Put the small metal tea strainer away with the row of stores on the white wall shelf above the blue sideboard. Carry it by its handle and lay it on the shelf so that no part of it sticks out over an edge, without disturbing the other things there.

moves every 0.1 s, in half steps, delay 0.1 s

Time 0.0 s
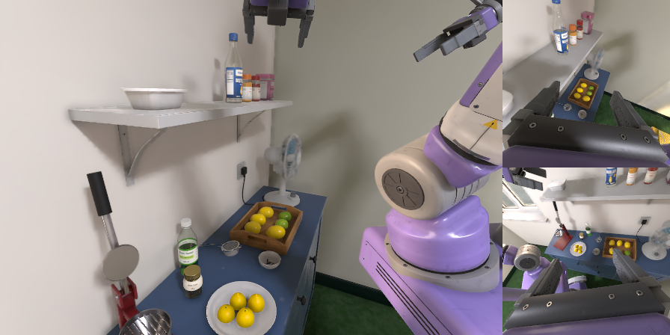C518 R617480424419559499501503600094e687459355 L514479390503548588600507494094e566470290

hold
L500508506500498500500
L502524516497494499500
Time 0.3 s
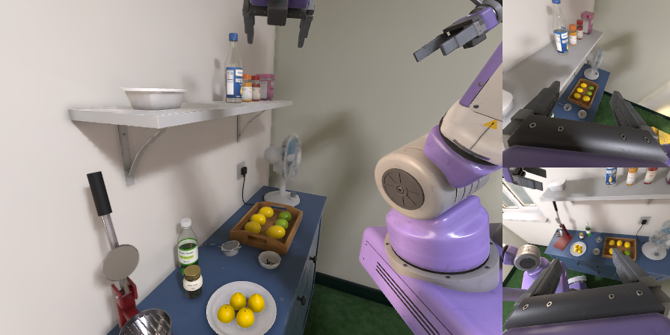C518 R617480424419559499501503600094e687459355 L514479390502548588600507494094e566470290

L505544533494488496500
L506564547493482494500
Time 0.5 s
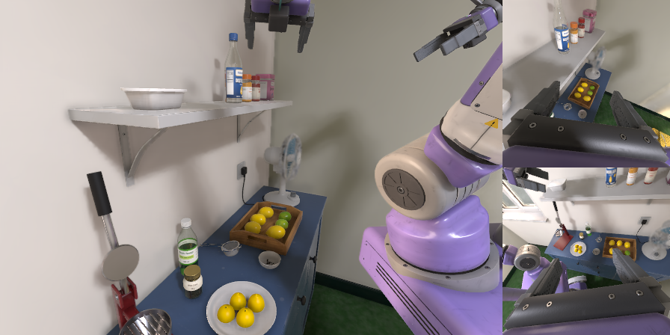C518 R617480424419559499501503600094e687459355 L515482393500549587600506497094e567470290

L506578556493480494500
L505584559493478494500
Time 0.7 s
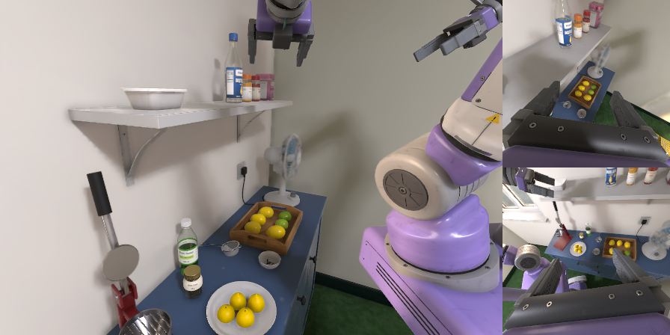C518 R617480424419559499501503600094e687459355 L515490398495551586600503504094e568468292

L503588559494476496500
L501588560494476496500
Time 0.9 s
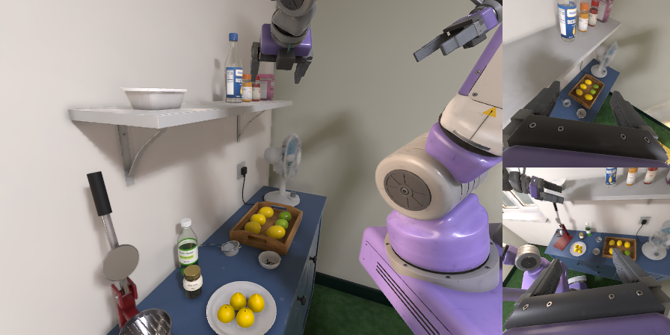C518 R617480424419559499501503600094e687459355 L516499405489554584599502512094e569465296

L499588561496478495500
L497590560497478497500
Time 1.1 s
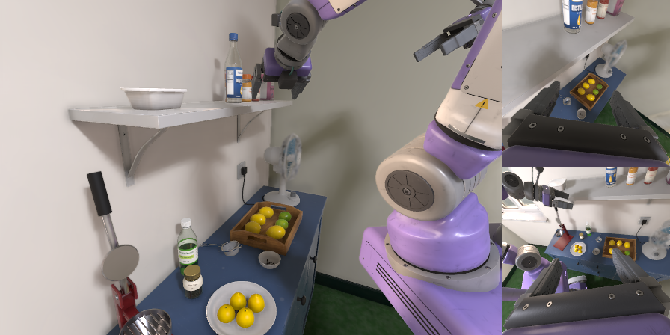C518 R617480424419559499501503600094e687459355 L516509411483556581598500521094e568462301

L491590558497476499500
L486590556499476498500
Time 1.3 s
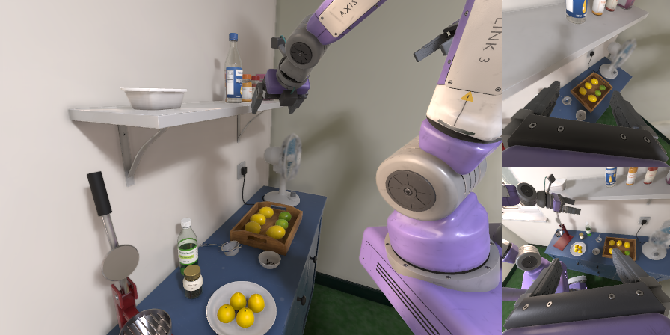C518 R617480424419559499501503600094e687459355 L515519418476557579596500529094e564460308

L483590553499476498500
L480592551499476498500
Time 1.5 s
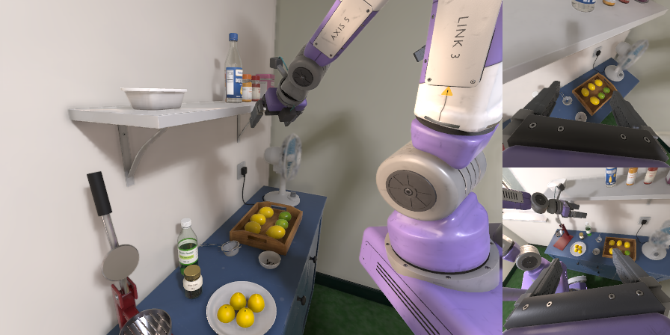C518 R617480424419559499501503600094e687459355 L514529424470558576593499537094e558458317

L477592549498476501500
L477594544498476501500
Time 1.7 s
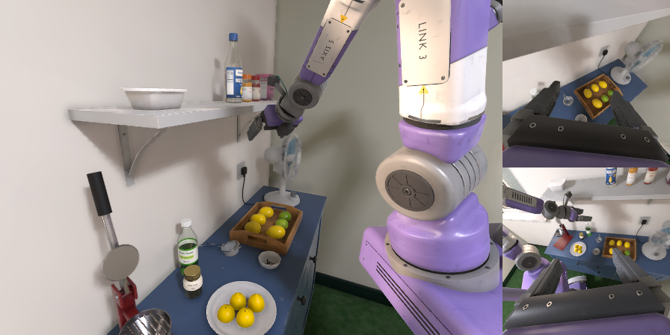C518 R617480424419559499501503600094e687459355 L512539429463558573589499546094e550457327

L476596540498476501500
L476598536497476499487
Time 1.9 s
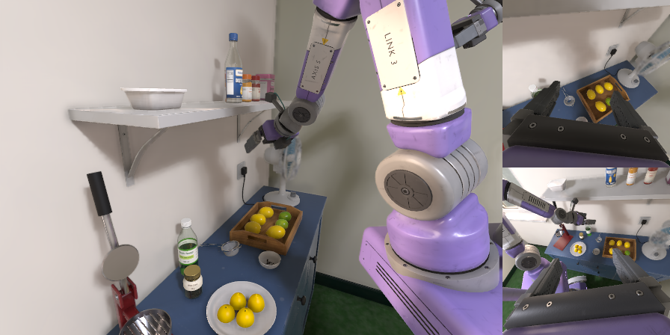C518 R617480424419559499501503600094e687459355 L509549434457559569584499554094e543459340

L475600530497476499500e444552610
L476602525495476498474
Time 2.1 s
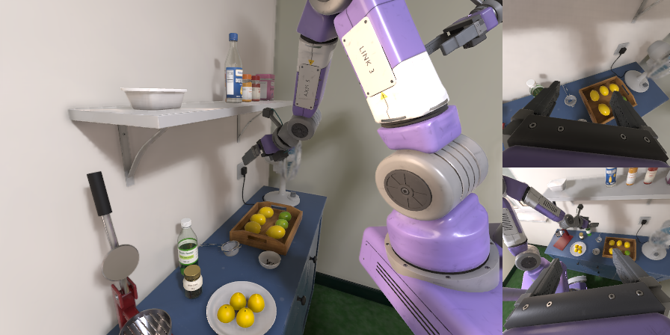C518 R617480424419559499501503600094e687459355 L506560438451560564579500561094e537463353

L474604521495476498500
L473602520497476497462
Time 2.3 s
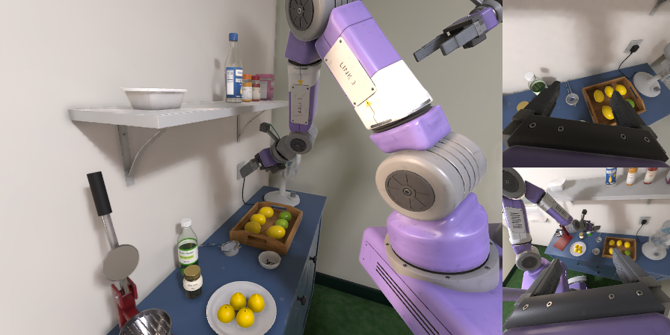C518 R617480424419559499501503600094e687459355 L504571440446561558573500568085e531470364

L474602515497476497500
L473602513497476497478
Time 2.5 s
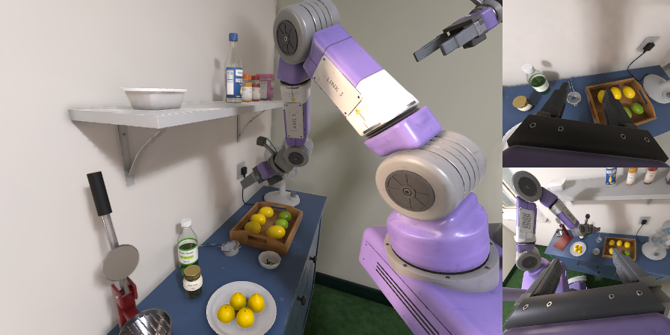C518 R617480424419559499501503600094e687459355 L501580442443562553569500573064e527478375

L472604511497478497500
L470604510498476494500
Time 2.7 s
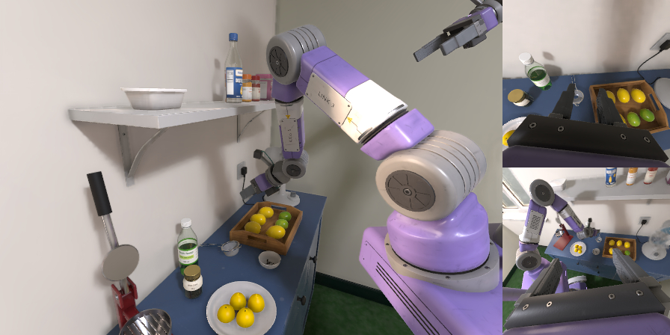C518 R617480424419559499501503600094e687459355 L498594444438564546560501580042e524487383

L469602509498476494500
L469600509498478494500
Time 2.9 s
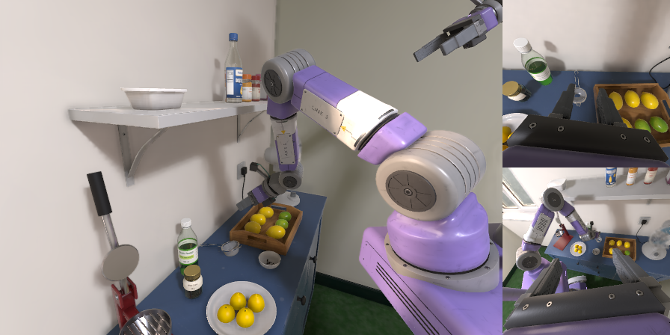C518 R617480424419559499501503600094e687459355 L494605445436566539552500585042e522497390

L467596509498478494500
L464590508498480494500
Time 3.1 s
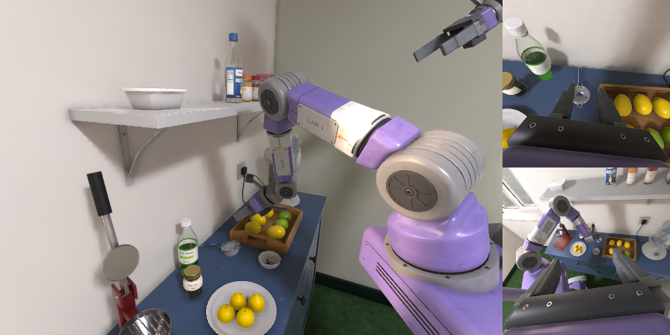C518 R617480424419559499501503600094e687459355 L491616446434567533545500589042e521506395

L471570508498486496500
L476546505499490498500
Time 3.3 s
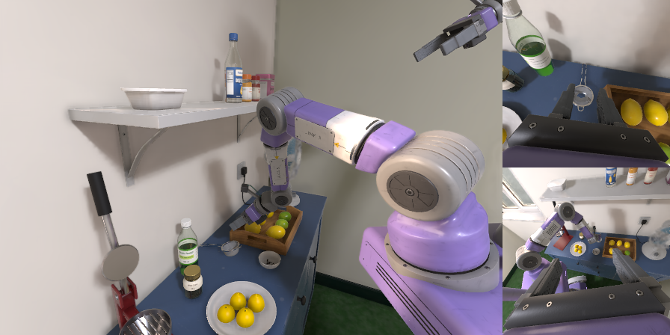C518 R617480424419559499501503600094e687459355 L487626447433569528538500592042e520516398

L484524504
L494510502
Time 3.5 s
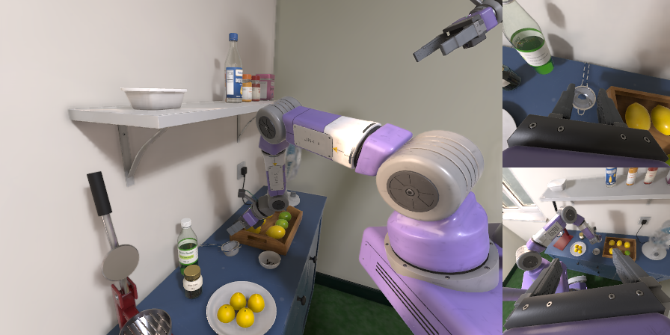C518 R617480424419559499501503600094e687459355 L484630447432569525535501594042e520521399

L501502502502500499500
hold
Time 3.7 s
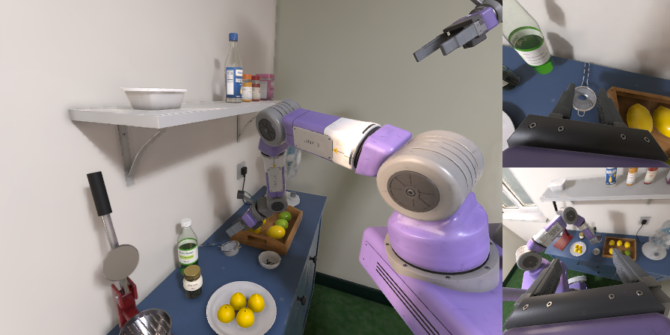C518 R617480424419559499501503600094e687459355 L484631448432569525535500594042e520523399

L500498500500500500500
L491506504
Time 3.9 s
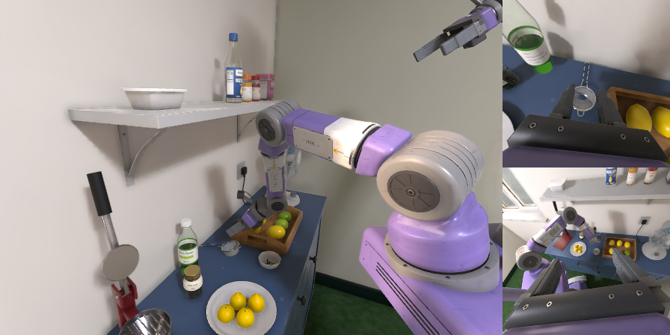C518 R617480424419559499501503600094e687459355 L484631448433569526535500594042e520523399

L478518509
L460536514
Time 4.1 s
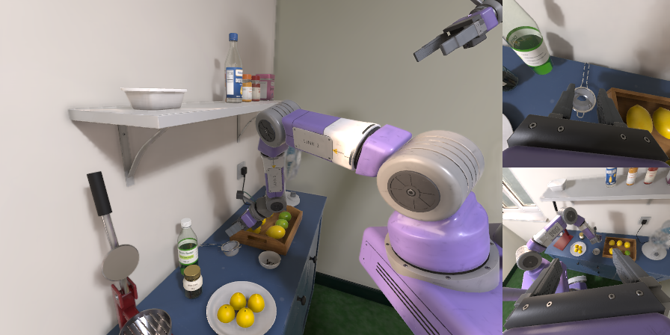C518 R617480424419559499501503600094e687459355 L483631448432569525535500594042e520523399

L443554519
L434564523
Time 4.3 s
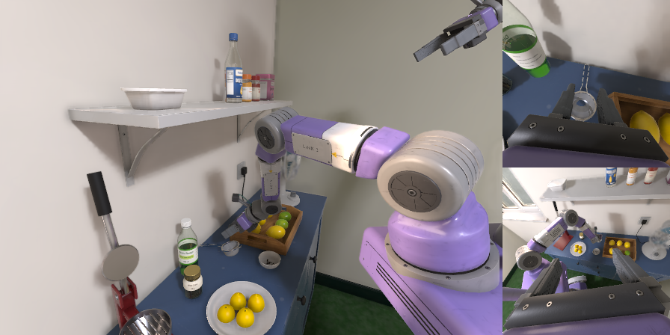C518 R617480424419559499501503600094e687459355 L478636450432569525535500594042e519528399

L436568522
L449560519
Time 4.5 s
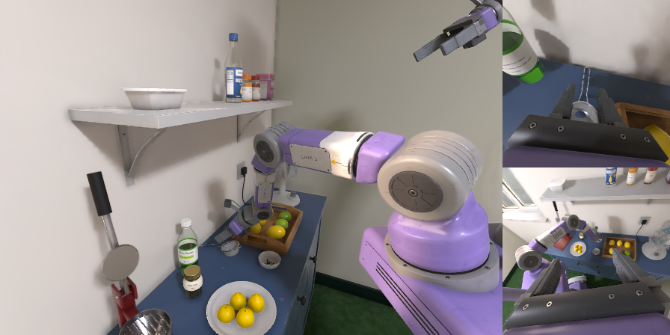C518 R617480424419559499501503600094e687459355 L471643453432569525535500594042e519537399

L466548512
L479534507
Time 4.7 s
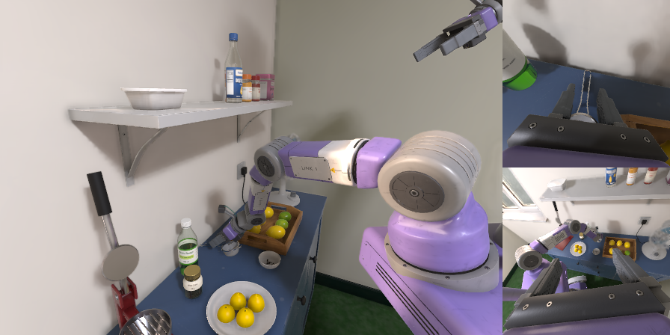C518 R617480424419559499501503600094e687459355 L466650455433569525535500594042e520546399

L487524505
L493512505
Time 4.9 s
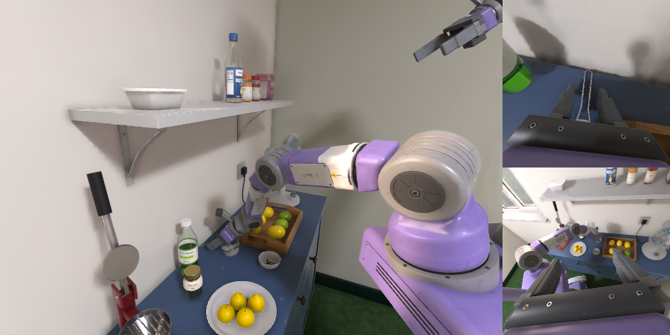C518 R617480424419559499501503600094e687459355 L464653455433569525535500594042e520552398

L498504501
hold
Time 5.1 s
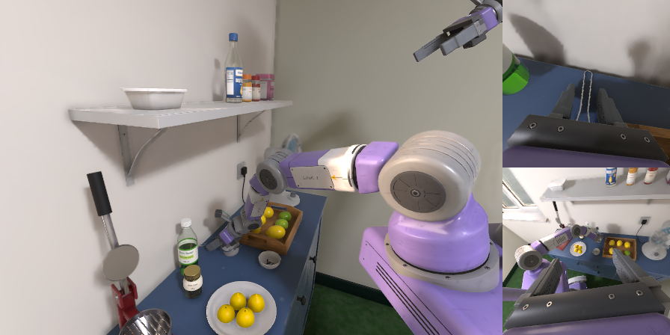C518 R617480424419559499501503600094e687459355 L463654456432569525535500594042e521554398

L500500500500500500460
L500500500500500500460
L500500500500500500460
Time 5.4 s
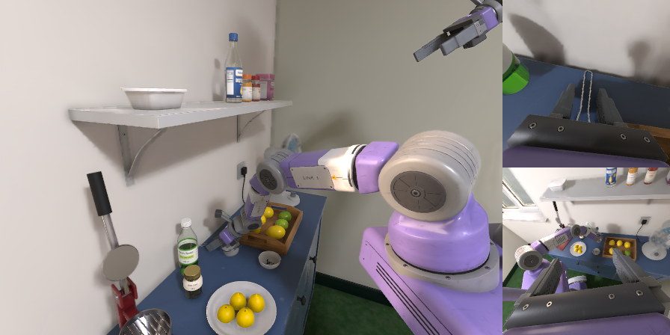C518 R617480424419559499501503600094e687459355 L463654456432569525535500594042e521554398

L500500500
L500500500500500500465
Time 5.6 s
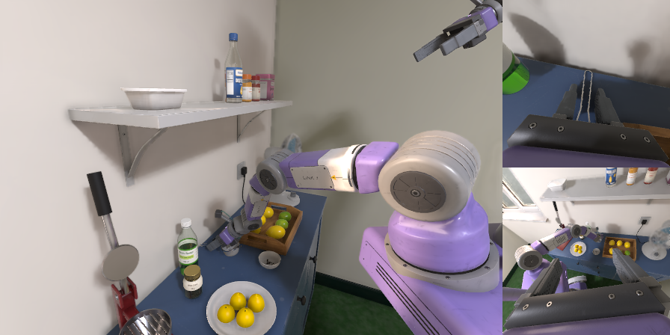C518 R617480424419559499501503600094e687459355 L463654455433569525535500594035e521554398

hold
hold
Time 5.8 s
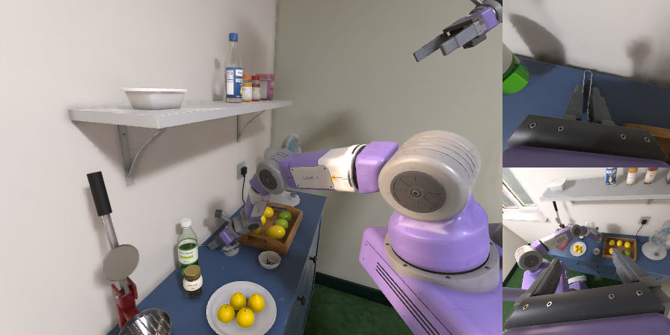C518 R617480424419559499501503600094e687459355 L463654456432569525535500594017e521554398

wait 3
L504484500500500500504
L508464499
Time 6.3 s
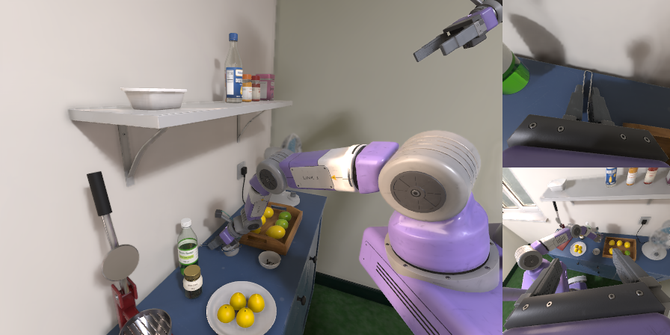C518 R617480424419559499501503600094e687459355 L463654456432569525535500594017e521554398

L517436499498500501500
L528418499497502503500
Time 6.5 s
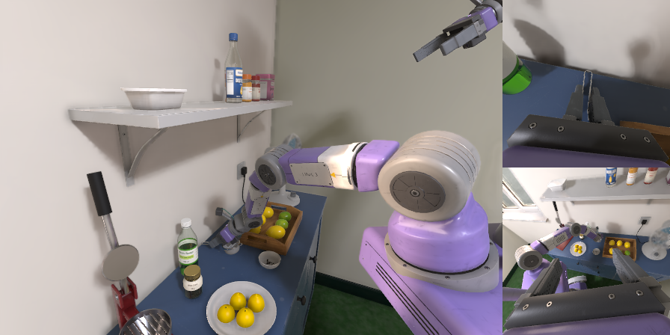C518 R617480424419559499501503600094e687459355 L464650455432569526535500594017e520550398

L537406500
L544402497499502503500e509394507
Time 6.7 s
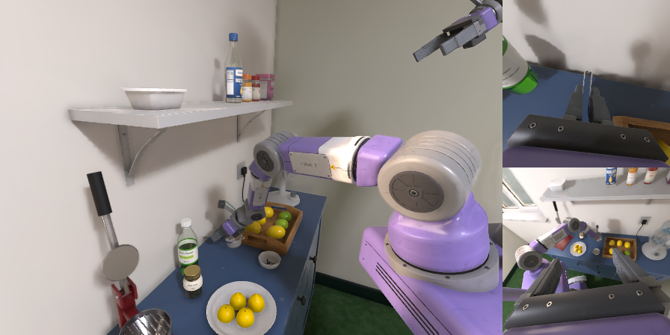C518 R617480424419559499501503600094e687459355 L467642455432569525536501593017e519540399

L549402497497504503500e516396502
L550402495497504503500
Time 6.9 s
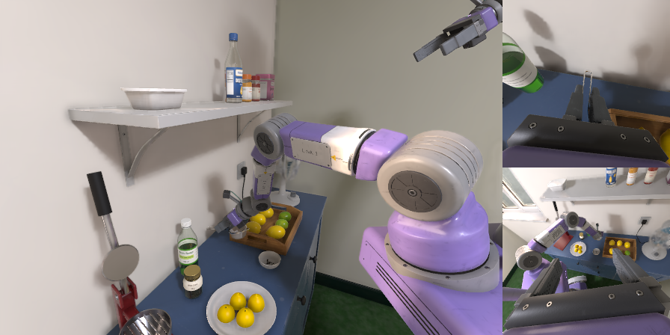C518 R617480424419559499501503600094e687459355 L472631455432568526537502593017e520528400

L552404494499504503500
L552404494499504503500
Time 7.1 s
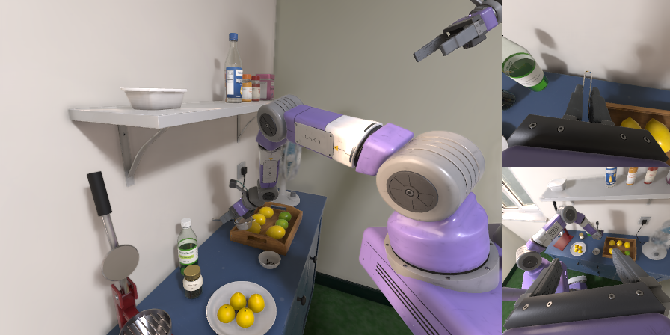C518 R617480424419559499501503600094e687459355 L477621454431567527539503592017e521518399

L553406491498504501500
L553406491498504501500
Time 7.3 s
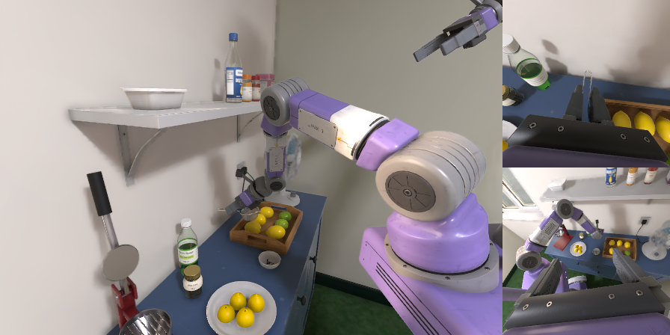C518 R617480424419559499501503600094e687459355 L483610454431567528540504591017e523508397

L555406492501504502500
L556406490501504502500
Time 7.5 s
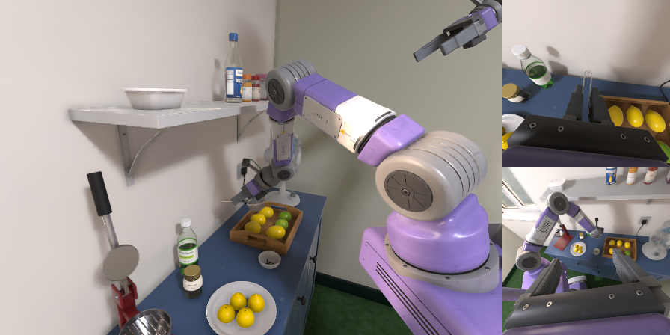C518 R617480424419559499501503600094e687459355 L488600453431567529542504591017e526499394

L556406488501506502500
L554406490501506502500
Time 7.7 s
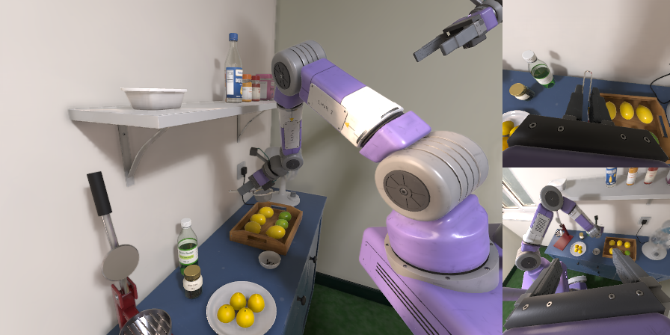C518 R617480424419559499501503600094e687459355 L495590451431566530543504590017e529490390

L554406490501506502500
L554406489500506500500
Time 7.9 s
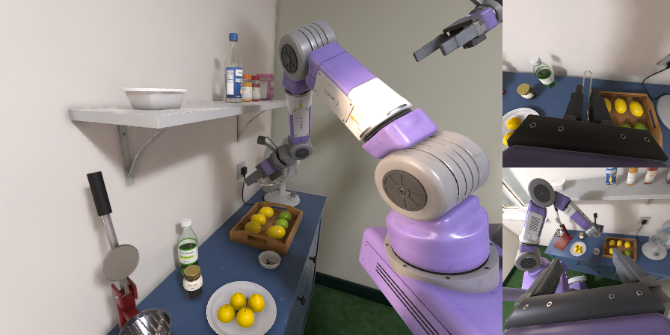C518 R617480424419559499501503600094e687459355 L501580450432565533546504589017e532483385

L555406486500508500500
L552406485501508502500
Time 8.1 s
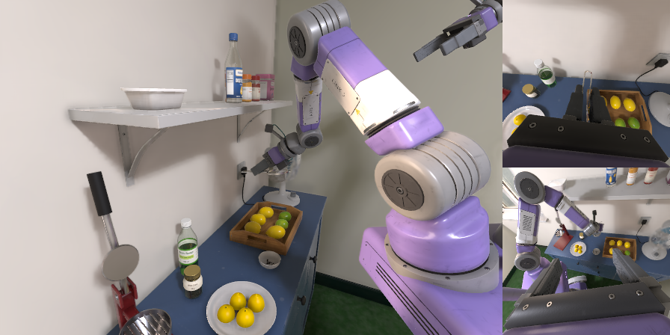C518 R617480424419559499501503600094e687459355 L505572449432565534547504588017e535476380

L550406486503508503500
L548404486503508501500
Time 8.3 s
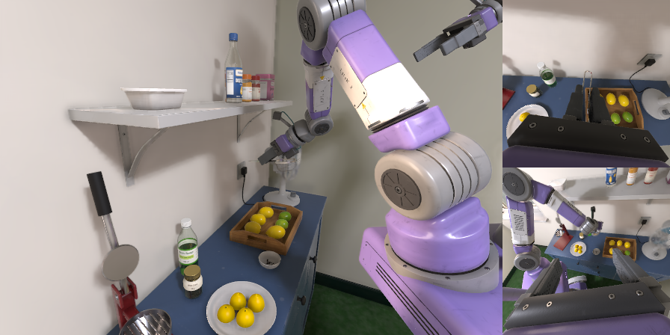C518 R617480424419559499501503600094e687459355 L512559447433564537551503586017e538470373

L547402487503508501500
L544402486503508501500
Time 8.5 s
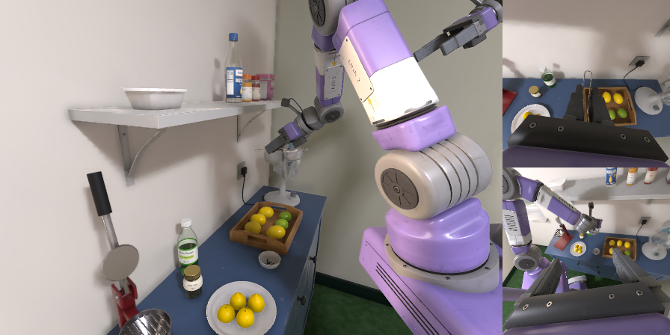C518 R617480424419559499501503600094e687459355 L518549446434564540553503585017e541465365

L540402486503508501500
L531398487503508501500
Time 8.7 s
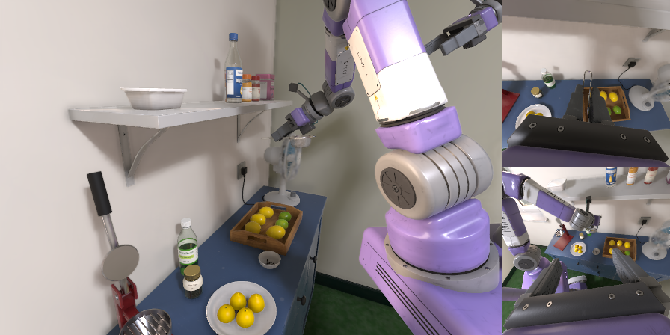C518 R617480424419559499501503600094e687459355 L523538444435563543556502583017e543461358

L518396491503508501500
L502396495502508499500
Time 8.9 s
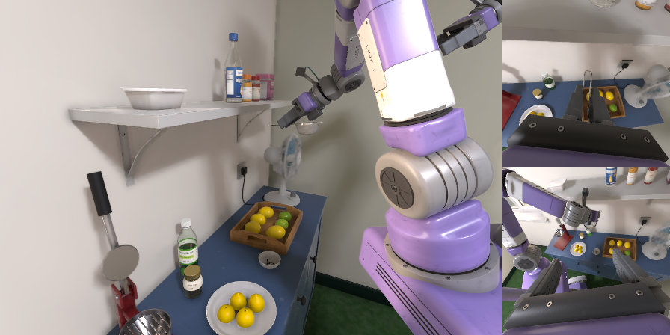C518 R617480424419559499501503600094e687459355 L526527442436562545559501581017e545459350

L480406499502506499500
L463420505502504499500
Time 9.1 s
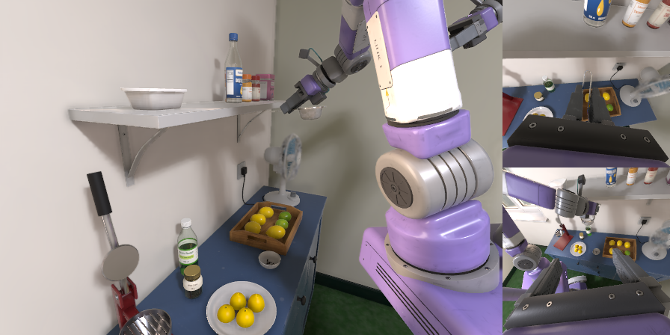C518 R617480424419559499501503600094e687459355 L527516442438562548561501579017e546458344

L459444506500504500500
L466468507
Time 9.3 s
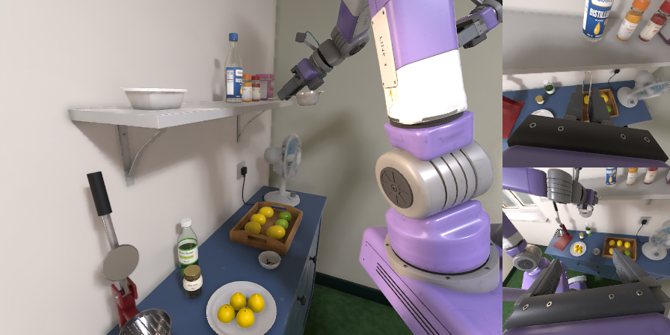C518 R617480424419559499501503600094e687459355 L523507442439562549562500578017e547458340

L480486504
hold
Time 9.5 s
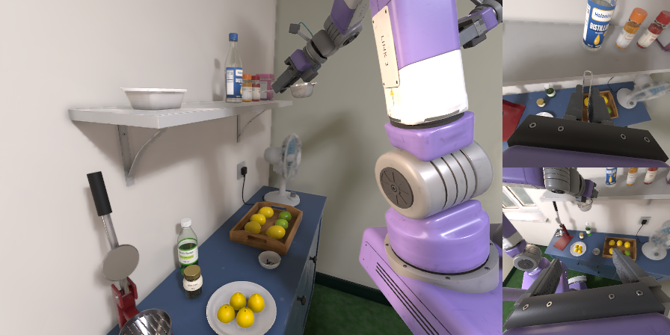C518 R617480424419559499501503600094e687459355 L519503443439562550563500577017e546458339

hold
hold
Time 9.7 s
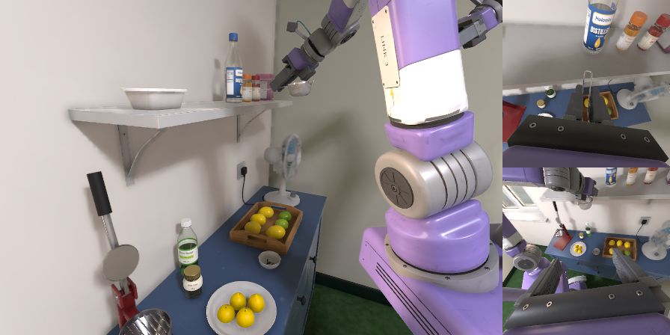C518 R617480424419559499501503600094e687459355 L519502443439562550563500577017e546458339

L486494504
L468486507499500498500
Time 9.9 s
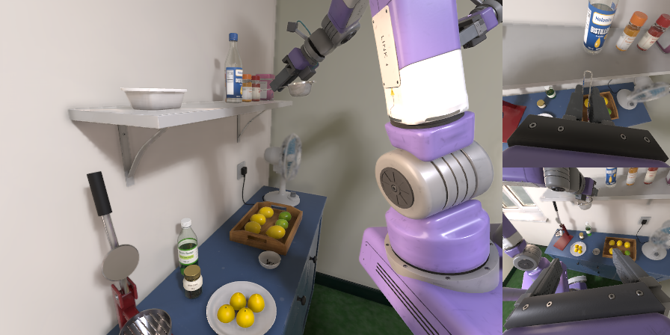C518 R617480424419559499501503600094e687459355 L518502443439562550563500577017e546458339

L444482512497500497500
L426482515
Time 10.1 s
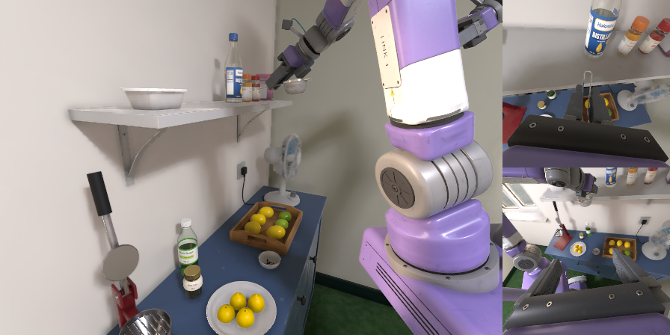C518 R617480424419559499501503600094e687459355 L514500444440563549563500577017e546458340

L410490518497500499500
L404496520497500497500
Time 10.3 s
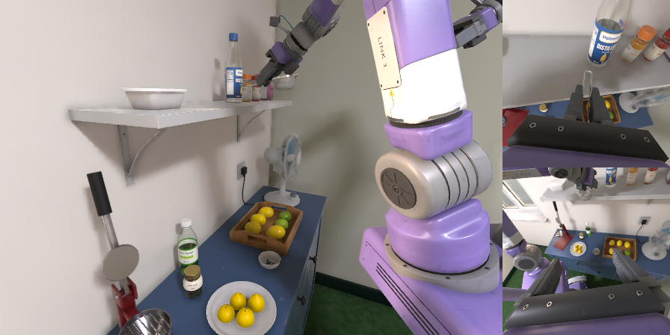C518 R617480424419559499501503600094e687459355 L505499446440564548563501577017e545458342

L402502519
L402508519499498498500
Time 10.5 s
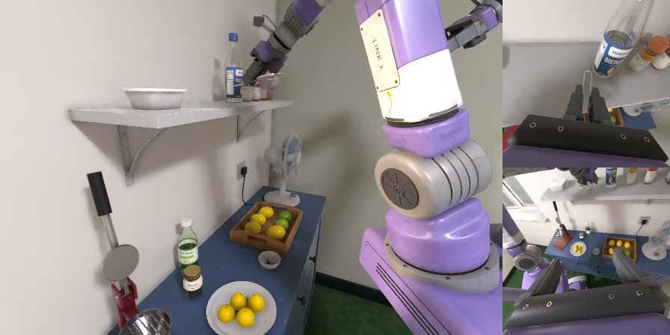C518 R617480424419559499501503600094e687459355 L494498448441565547563501578017e544459345

L404516518498498496500
L406524519
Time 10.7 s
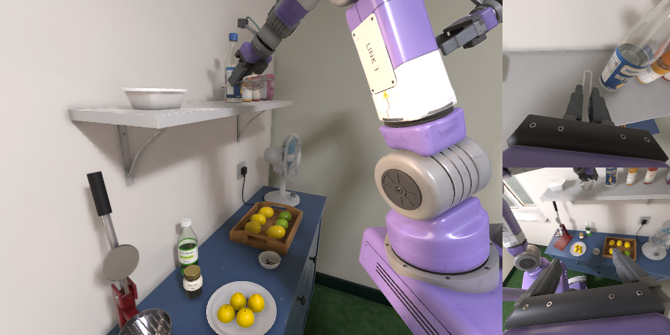C518 R617480424419559499501503600094e687459355 L484500450441566546562501578017e541461350

L418534517499500498500
L436540513498500496500
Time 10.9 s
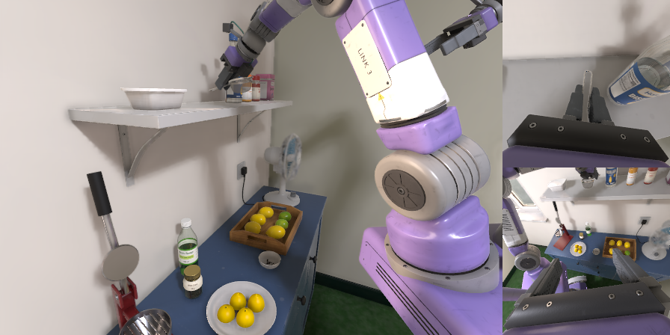C518 R617480424419559499501503600094e687459355 L474503452442567546562501578017e538463355

L458534509
L476526505499502498500
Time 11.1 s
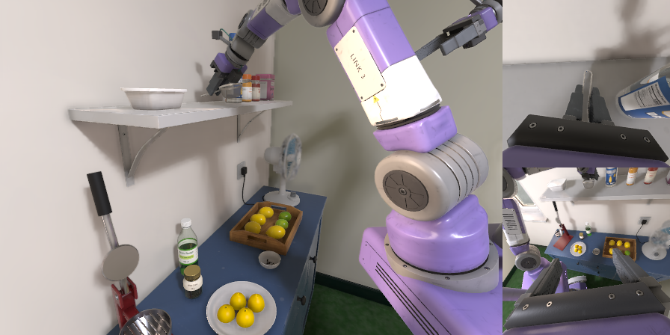C518 R617480424419559499501503600094e687459355 L467507453443568545562500578017e535465359

L489520500
L494514500
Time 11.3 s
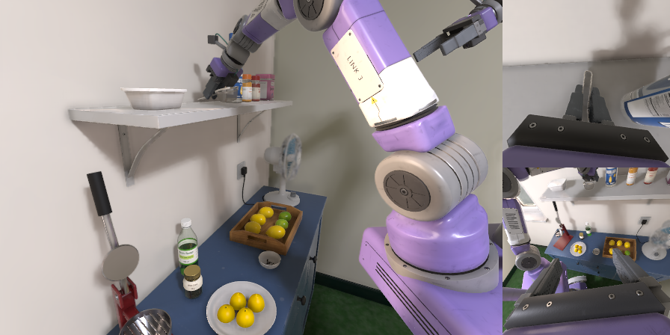C518 R617480424419559499501503600094e687459355 L465510454444569546563500578017e534467361

L496508502
hold
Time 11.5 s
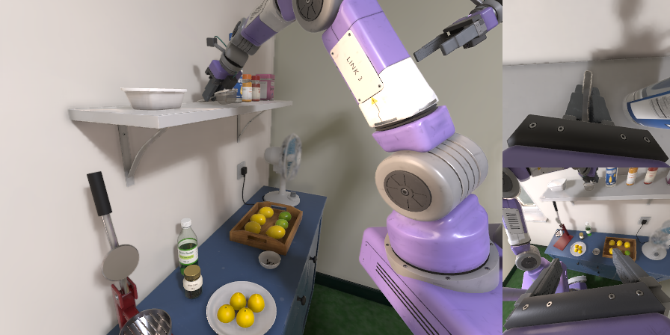C518 R617480424419559499501503600094e687459355 L465511454444569546563500578017e534467361

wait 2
L502500499500500500525
hold
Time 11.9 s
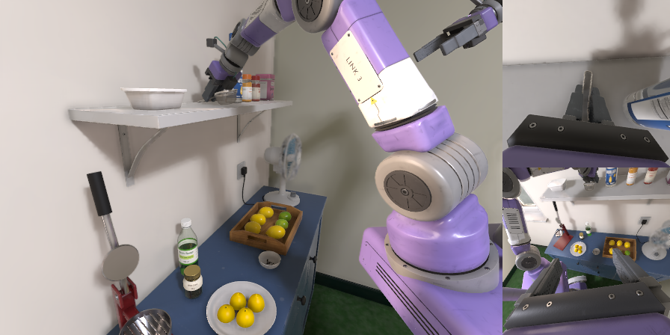C518 R617480424419559499501503600094e687459355 L465511454444569546563500578017e533467361

hold
hold
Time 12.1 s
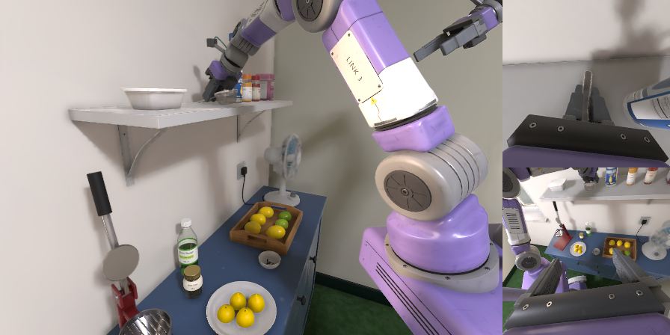C518 R617480424419559499501503600094e687459355 L465511454444569546563500578021e534467361

hold
hold
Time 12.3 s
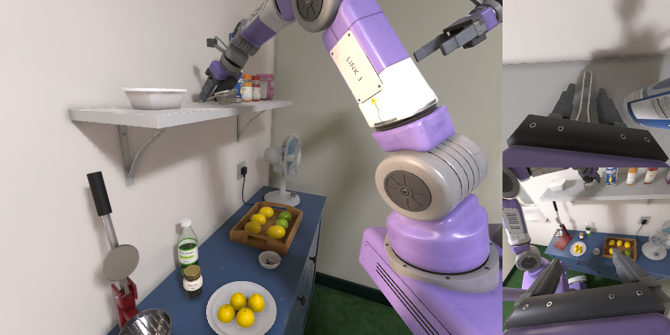C518 R617480424419559499501503600094e687459355 L465511454444569546563500578042e534467361

L501492497
L505478496
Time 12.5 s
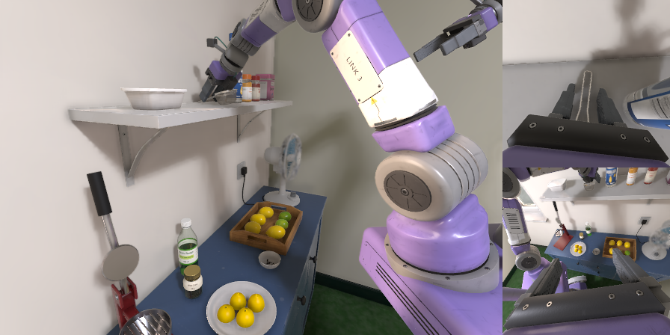C518 R617480424419559499501503600094e687459355 L465511454444569546563500578042e534467361

L514460488
L528442478
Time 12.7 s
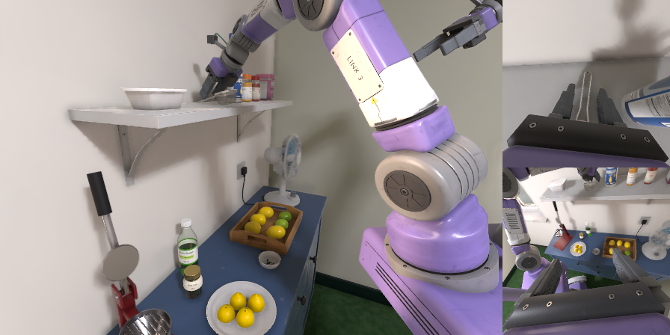C518 R617480424419559499501503600094e687459355 L466508453444569546563500578042e534467361

L543434467
L554436458
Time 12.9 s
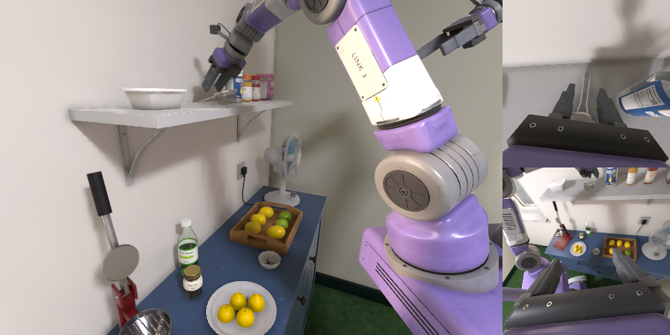C518 R617480424419559499501503600094e687459355 L469501450444569546563500578042e536465358

L562444451
L568454446
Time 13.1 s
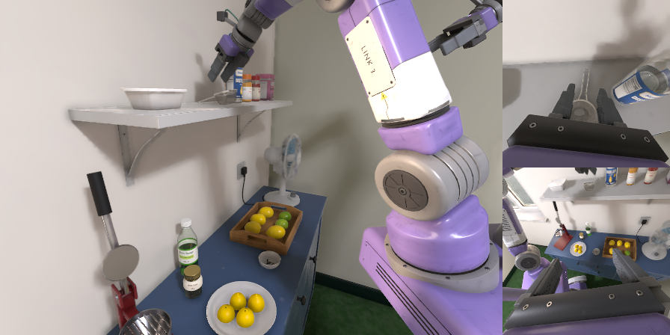C518 R617480424419559499501503600094e687459355 L475495445444569546563500578042e539462352

L568464444
L565474447
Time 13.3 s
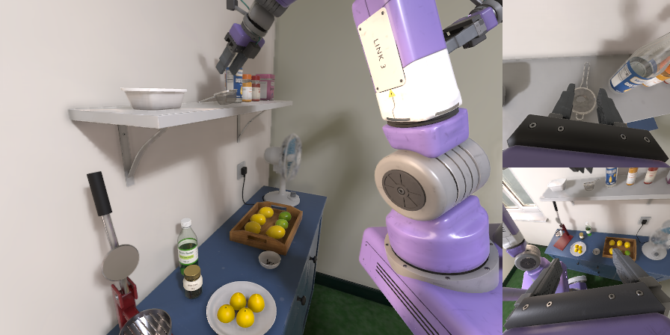C518 R617480424419559499501503600094e687459355 L483490439444569546563500578042e542460345

L553482456
L537490469
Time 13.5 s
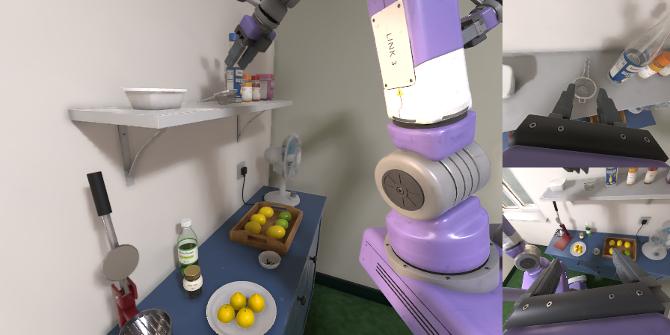C518 R617480424419559499501503600094e687459355 L490487434444568546563500578042e545458338

L521496483
hold
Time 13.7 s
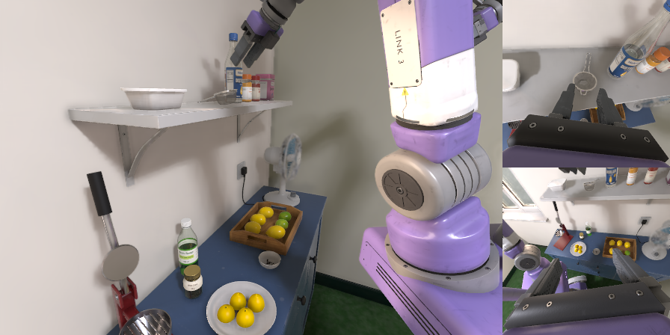C518 R617480424419559499501503600094e687459355 L493486430444569546563500578042e547458333

L503500501
hold
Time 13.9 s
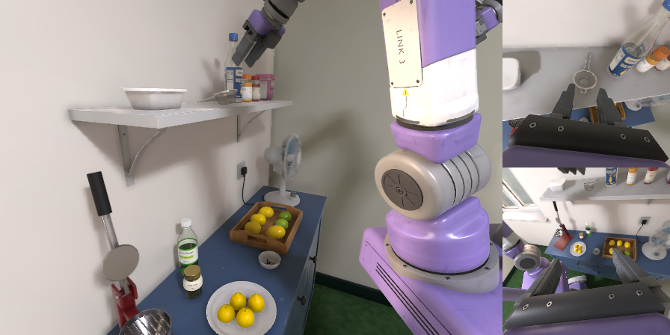C518 R617480424419559499501503600094e687459355 L494486430444569546563500578042e548458332

L500500500
hold
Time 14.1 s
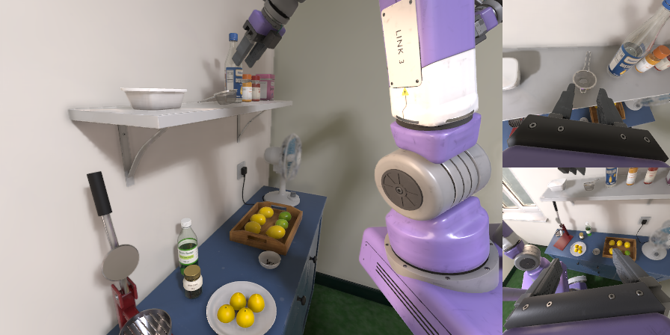C518 R617480424419559499501503600094e687459355 L494486430444569546563500578042e547458332

hold
hold
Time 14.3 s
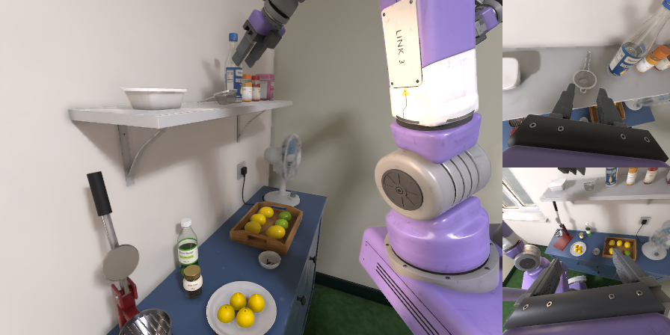C518 R617480424419559499501503600094e687459355 L494486430444569546563500578042e547458332

hold
hold
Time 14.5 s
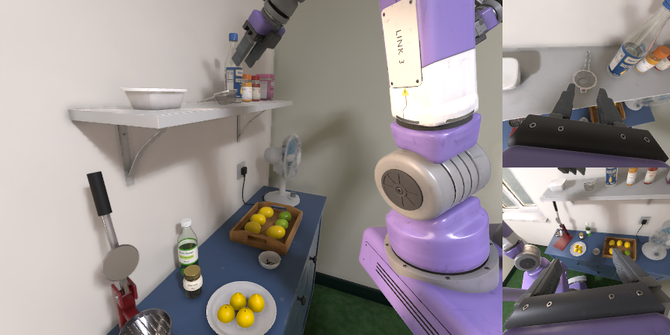C518 R617480424419559499501503600094e687459355 L494486430444569546563500578042e547458332

hold
hold
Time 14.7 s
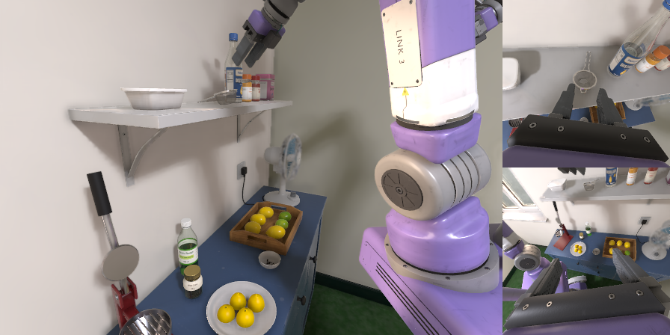C518 R617480424419559499501503600094e687459355 L494486430444569546563500578042e547458332

done
